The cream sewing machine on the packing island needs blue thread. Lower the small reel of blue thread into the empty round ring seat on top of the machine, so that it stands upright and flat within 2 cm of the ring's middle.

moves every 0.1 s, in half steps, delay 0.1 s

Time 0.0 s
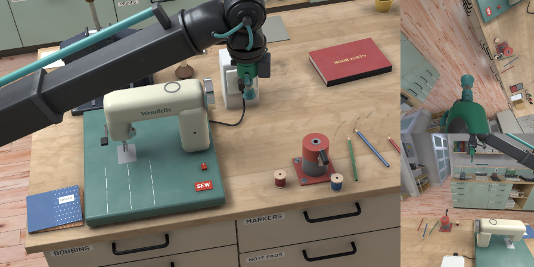C543 R506699491500600500513500599040e482660490

hold
R500504500
R500518500e500518500
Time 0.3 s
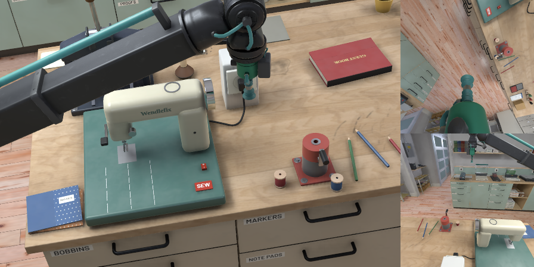C543 R506699491500600500513500599040e483660490

R500534500e500534500
R500546500e500546500
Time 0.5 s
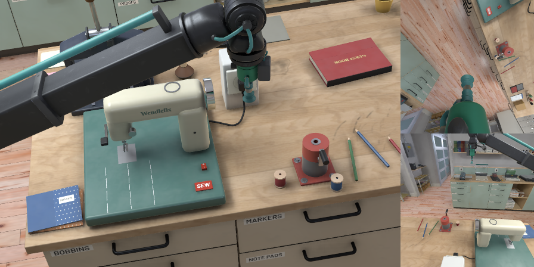C543 R506702491500600500513500599040e482662490

R500548500e500548500
R500544500e500544500
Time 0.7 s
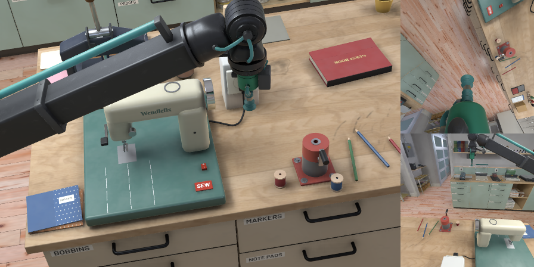C543 R506707491500600500513500599040e482667490

R500538500e500538500
R500536500e500536500
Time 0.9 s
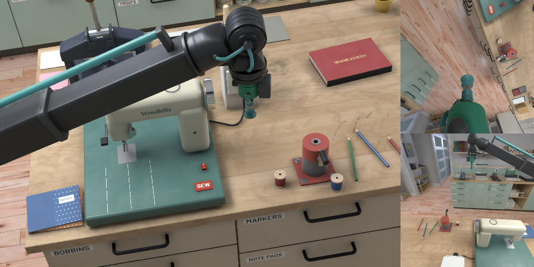C543 R506712491500600500513500599040e482672490

R500534500e500534500
R500528500e500530500
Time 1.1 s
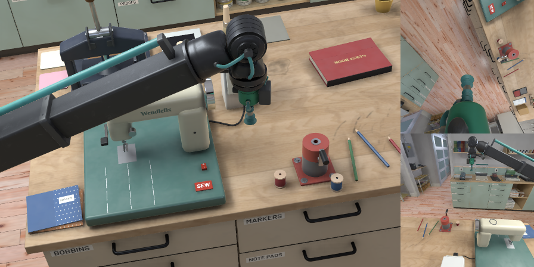C543 R506717491500600500513500599040e482678490

R500516498
Re500506498
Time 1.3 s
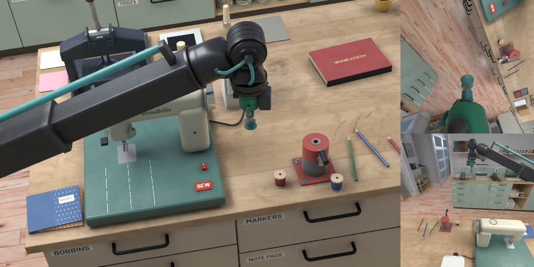C543 R506719491500600500513500599040e482680490

hold
hold
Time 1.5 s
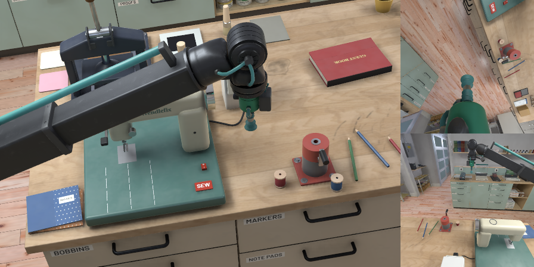C543 R506719491500600500513500599040e482680490

hold
R513512510500490500500
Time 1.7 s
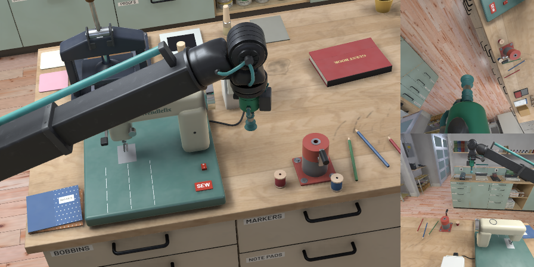C543 R506719491500600500513500599040e483680490

R528526519500480498500
R547542532500472498500
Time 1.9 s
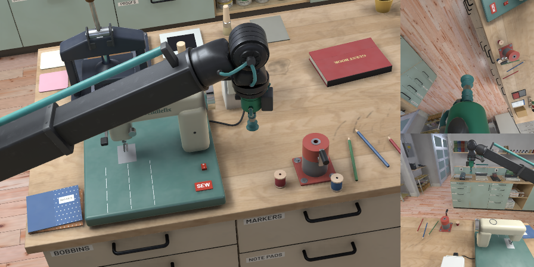C543 R508720492500600500507500600040e484681490

R558554541500466498500
R565560548500464498500
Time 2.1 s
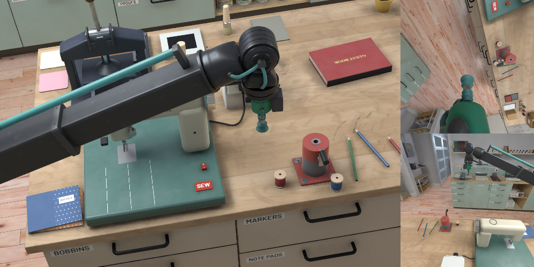C543 R513725496501600500496500600040e488685493

R569566550500464498500
R569568550500464496500
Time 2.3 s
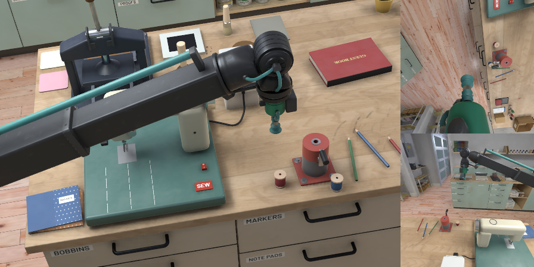C543 R521732501501600501482500598040e494690498

R567570550498462496500
R565570550498462498500
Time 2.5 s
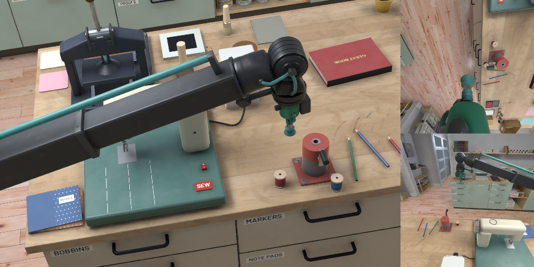C543 R528740507503600501469500595040e501697503

R565572550500464498500
R563574550500464496500
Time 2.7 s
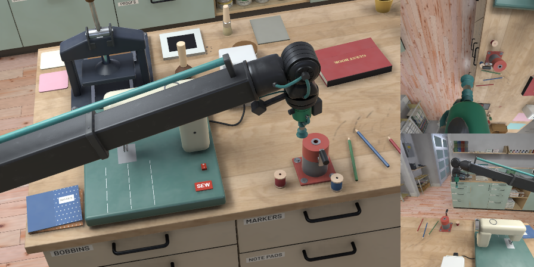C543 R537750514503600501452501588040e511708510

R558576551498462496500
R556580553498462498500
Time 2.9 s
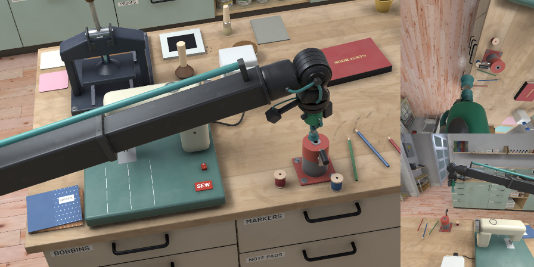C543 R542756518504600501443502582040e514711513

R552580550498464498500
R549584550498464496500
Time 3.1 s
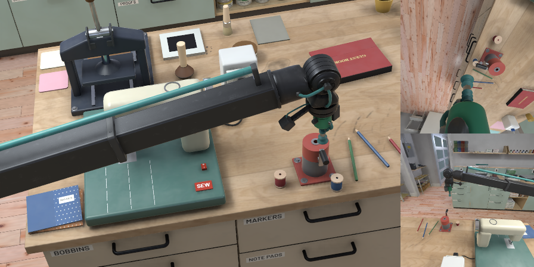C543 R550767525505600501429503571040e522723521

R543586549498464496500
R537588547498464496500
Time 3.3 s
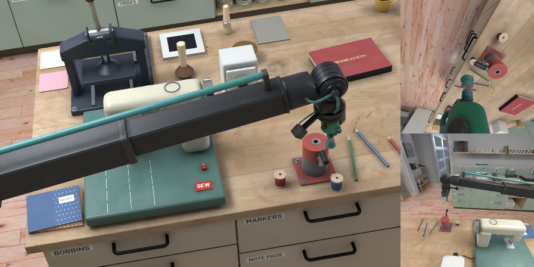C543 R553775529506600501422504563040e525728523

R529592544498462498500
R520588537498462498500
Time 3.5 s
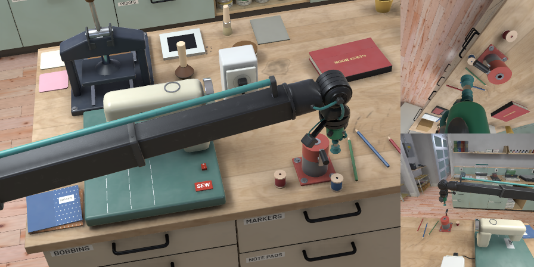C543 R557784534507600501414506551040e528737528

R511584529498466498500
R504562517498476498500
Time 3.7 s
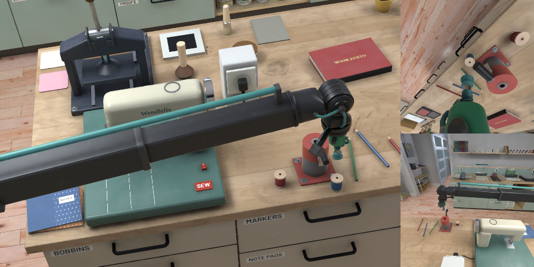C543 R559794538508600502408506539040e530746532

R501542508498486498500
R500522502
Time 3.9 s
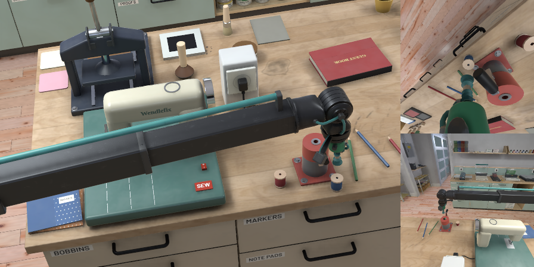C543 R559800540508600502405507531040e531752534

R500510500
hold
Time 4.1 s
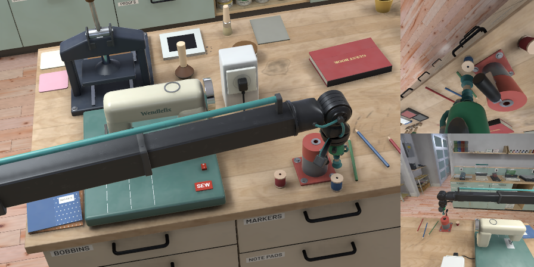C543 R559802540509600502405508530040e530755534

hold
hold
R502514500
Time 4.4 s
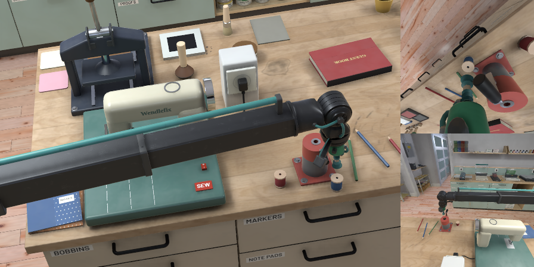C543 R559803540509600502405508530040e531755534

R504530502500500498500
R504544502
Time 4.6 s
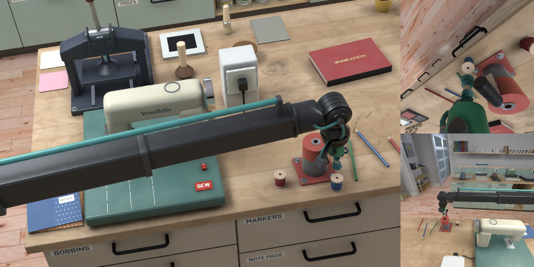C543 R560805540509600502405508530040e531756534

R502544502500500498460
R502534500
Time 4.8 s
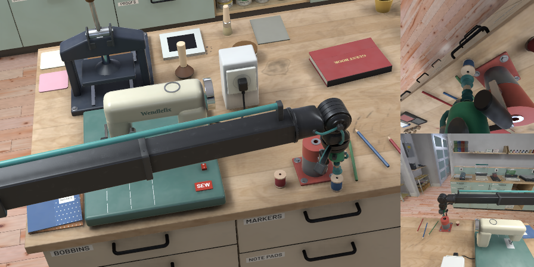C543 R560810540510600502405509530040e531761534

R500522500
R500514500
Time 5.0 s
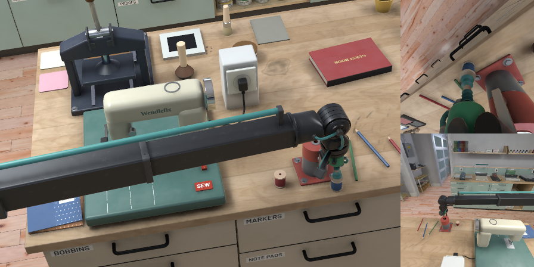C543 R560813541510599502405509530040e531764535

R500512500
R500508500
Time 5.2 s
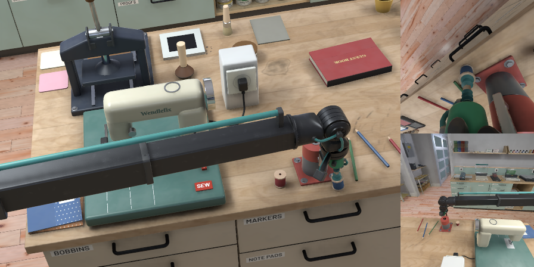C543 R560814541510599502405509530000e531766535

hold
hold
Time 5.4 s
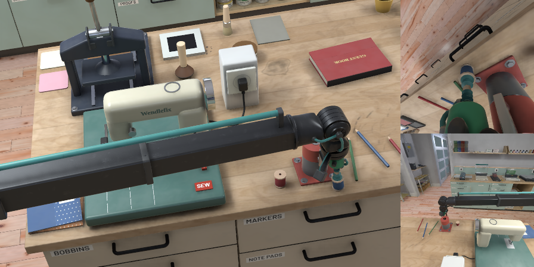C543 R560815541511599502405509530000e531766535

R498498500
R498490500
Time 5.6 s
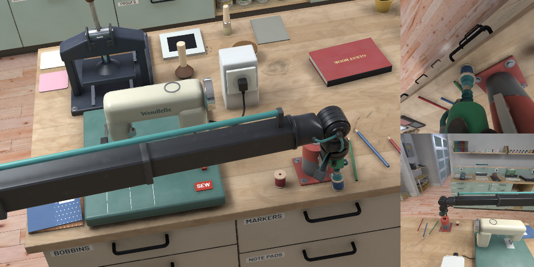C543 R560814541510599502405509530000e531766535

R500472500
R500456500
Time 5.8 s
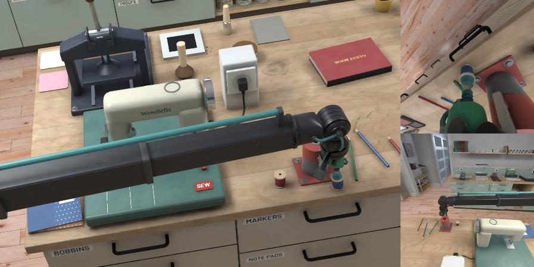C543 R560813541510599502405509530000e530765535

R500444500
R500444500
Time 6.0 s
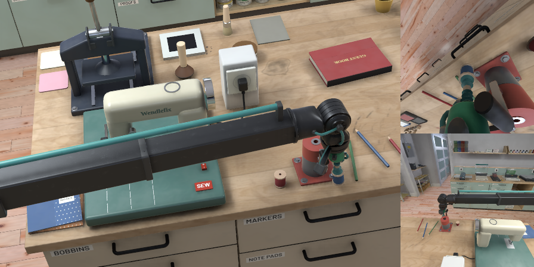C543 R560807541510599502405509530000e531761535

R500452500
R498466500
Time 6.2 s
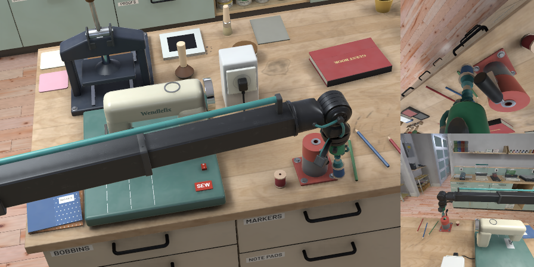C543 R560801541510599502405509530000e531755535

R498482500
R500492500
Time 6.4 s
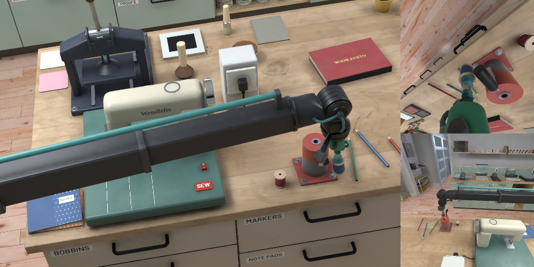C543 R560798541510599502405509530000e530752535

hold
hold
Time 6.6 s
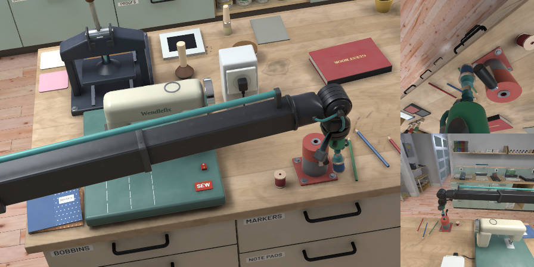C543 R560798541510599502405509530000e530751535

hold
R500482498
R498462498
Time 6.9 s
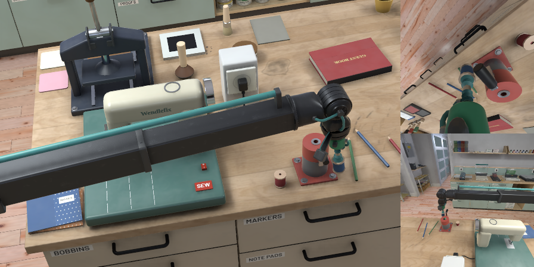C543 R560797541510599502405509530000e530751535

R496436500
R494416501
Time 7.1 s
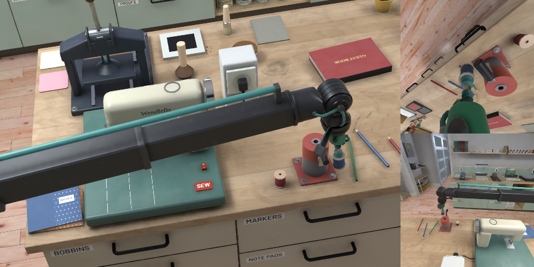C543 R560792540510599502405509530000e530747534

R487404505
R477398509
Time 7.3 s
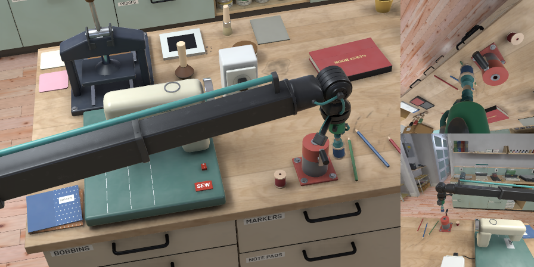C543 R559782541510599502405509530000e530739535

R464406514
R451410520500500502500
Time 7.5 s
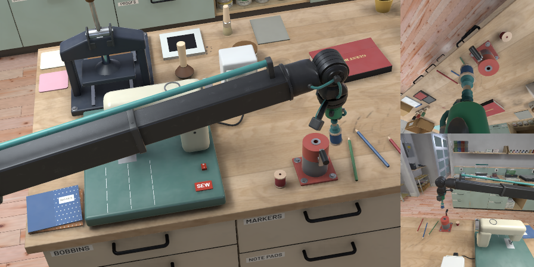C543 R556771542510599502405509530000e527729535

R439422525500500504500
R426430530
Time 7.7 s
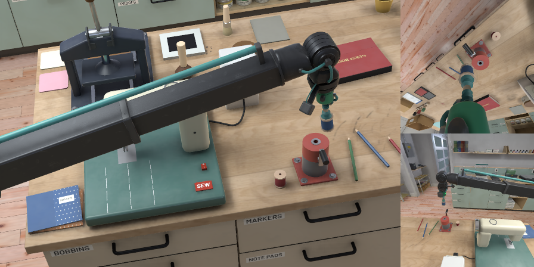C543 R550761544509600502405508530000e523720537

R420440531500500504500
R415450534499500506500
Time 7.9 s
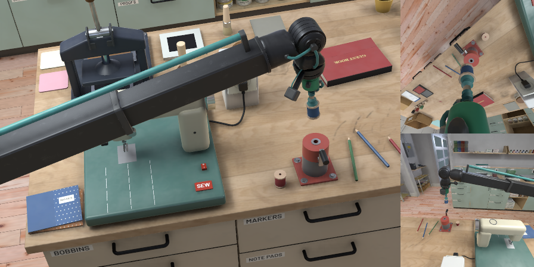C543 R539753548508600501405507530000e512710542

R411458536499500506500
R409464536499500506500
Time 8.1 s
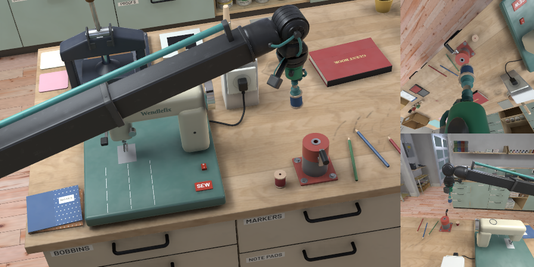C543 R532749552506600501405505530000e507708544

R409470538
R405474539500500504500
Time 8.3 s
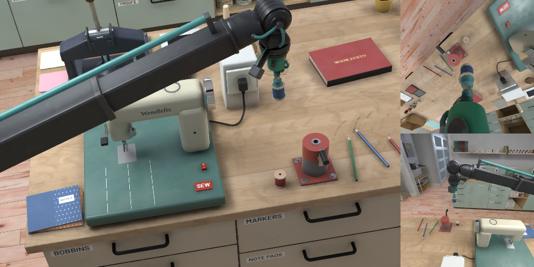C543 R522745555504600501405504530000e499704547

R403480537499500506500
R405484537499500506500
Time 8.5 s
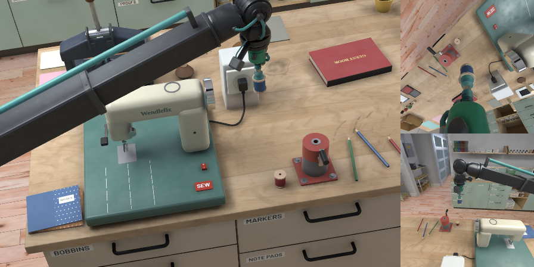C543 R511742560503600501405503530000e489702551

R405488537
R403492539500500502500
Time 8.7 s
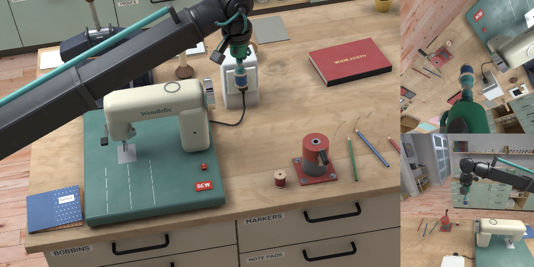C543 R500741564501600500405501530000e480700554

R403494539500500502500
R403498539
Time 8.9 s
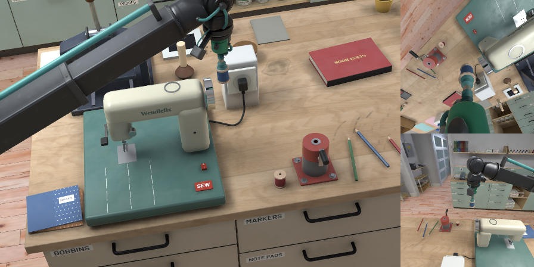C543 R489740568501600500405501530000e470699558

R405504537
R407510535
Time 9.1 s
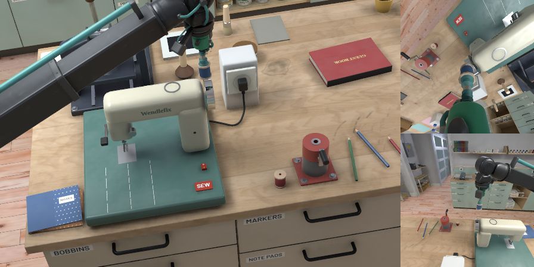C543 R479740572500600500405500530000e459699562

R420514533
R432518526
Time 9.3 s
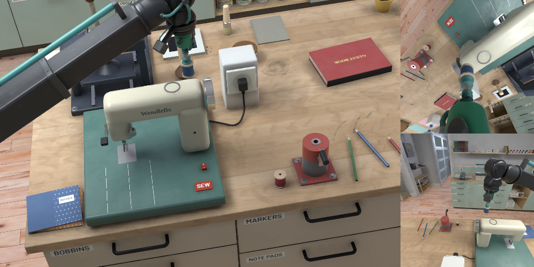C543 R467742577500600500405500530000e445701566

R455520519
R473518511
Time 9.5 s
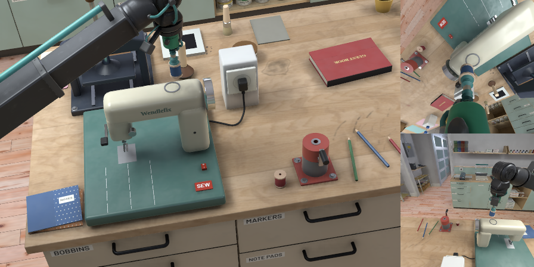C543 R461744579500600500405500530000e440704568

R487512505
R496506502
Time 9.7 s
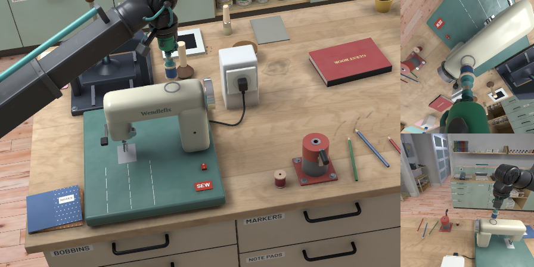C543 R460745580500600500405500530000e439704568

R500502500
hold
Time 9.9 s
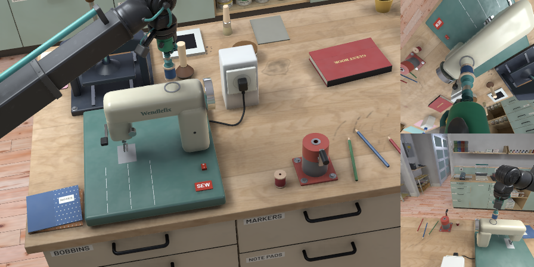C543 R459746580500600500405500530000e438705568

hold
R500514498
R500528498
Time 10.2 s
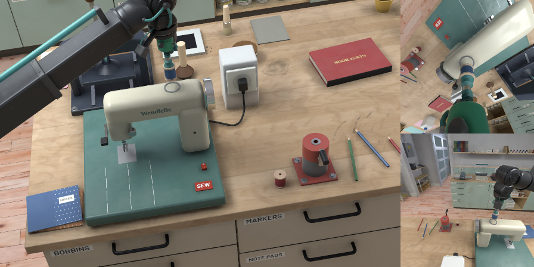C543 R459746580500600500405500530000e438705568

R502532500
R502528500
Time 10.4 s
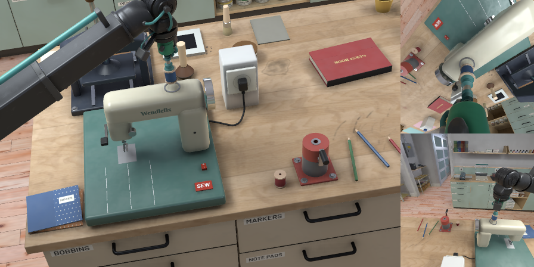C543 R459749580500600500405500530000e438708568

R500522500
R500516500
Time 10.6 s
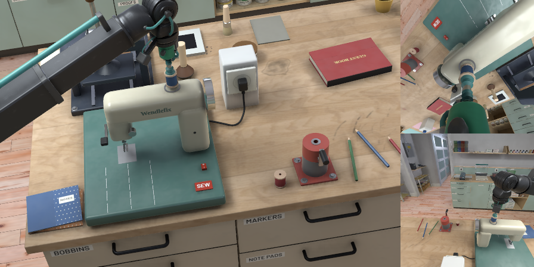C543 R460752580500600500405500530000e438711568

hold
hold
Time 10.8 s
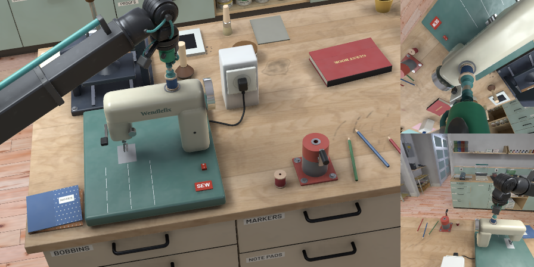C543 R460754580500600500405500530000e438712568

R500504500500500500530
hold
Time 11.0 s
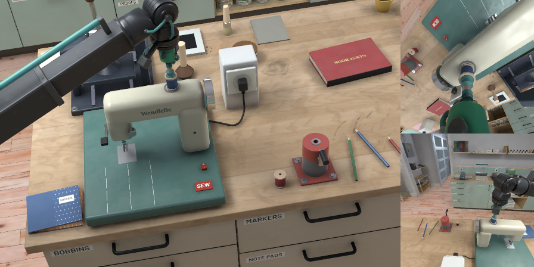C543 R460754580500600500405500530000e438712568

hold
hold
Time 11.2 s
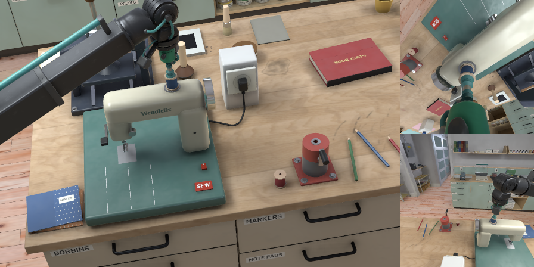C543 R460754580500600500405500530000e438712568

hold
hold
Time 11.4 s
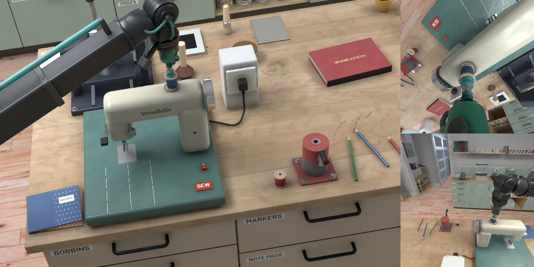C543 R460754580500600500405500530040e438713568

R500496500
R500490500
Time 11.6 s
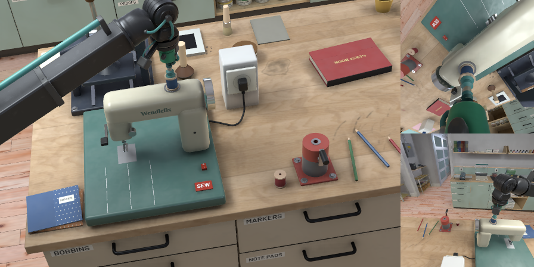C543 R460754580500600500405500530040e438713568

R500476500
R500458500
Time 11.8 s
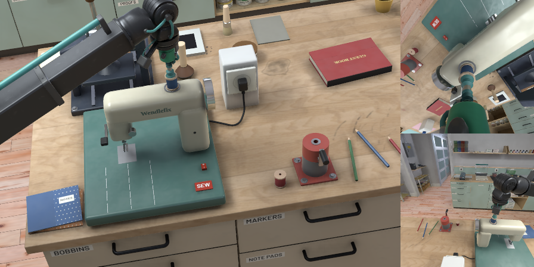C543 R460753580500600500405500530040e438712568

R500440498
R500428500
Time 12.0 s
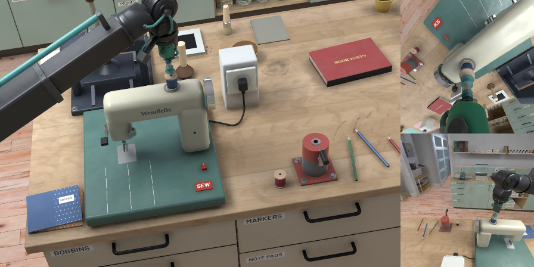C543 R460749580500600500405500530040e438708568

R500432500
R500448500
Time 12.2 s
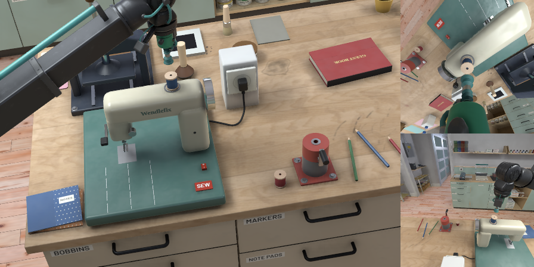C543 R460739580500600500405500530040e439698568

R500468498
R500486500
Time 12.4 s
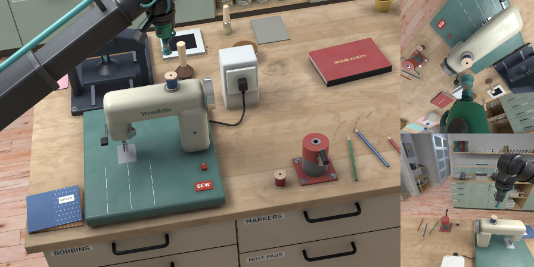C543 R460735580500600500405500530040e439695568

R500494500
hold
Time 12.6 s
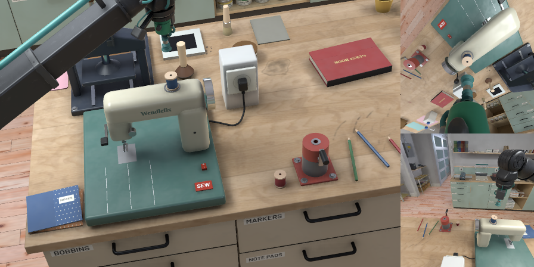C543 R460733580500600500405500530040e439694568

hold
hold
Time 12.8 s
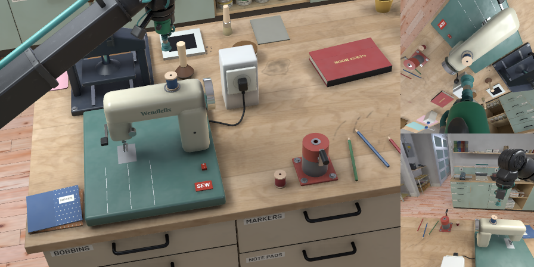C543 R460733580500600500405500530040e439694568

hold
hold
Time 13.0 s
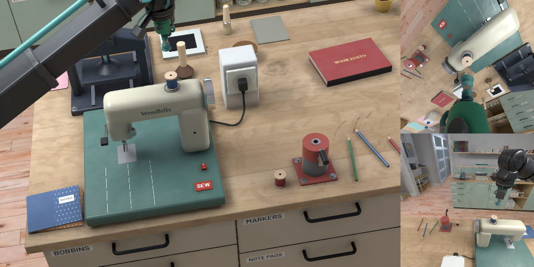C543 R460733580500600500405500530040e439694568

hold
hold
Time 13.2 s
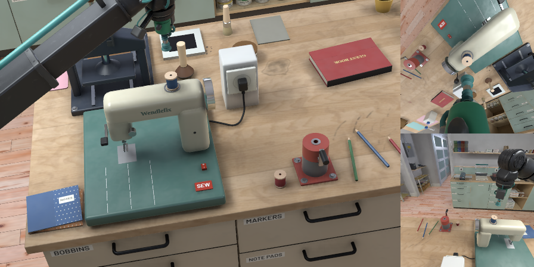C543 R460733580500600500405500530040e439694568

hold
hold
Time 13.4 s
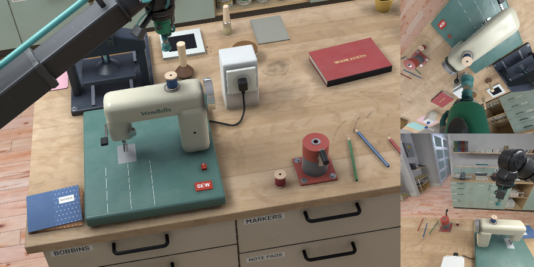C543 R460733580500600500405500530040e439694568

done
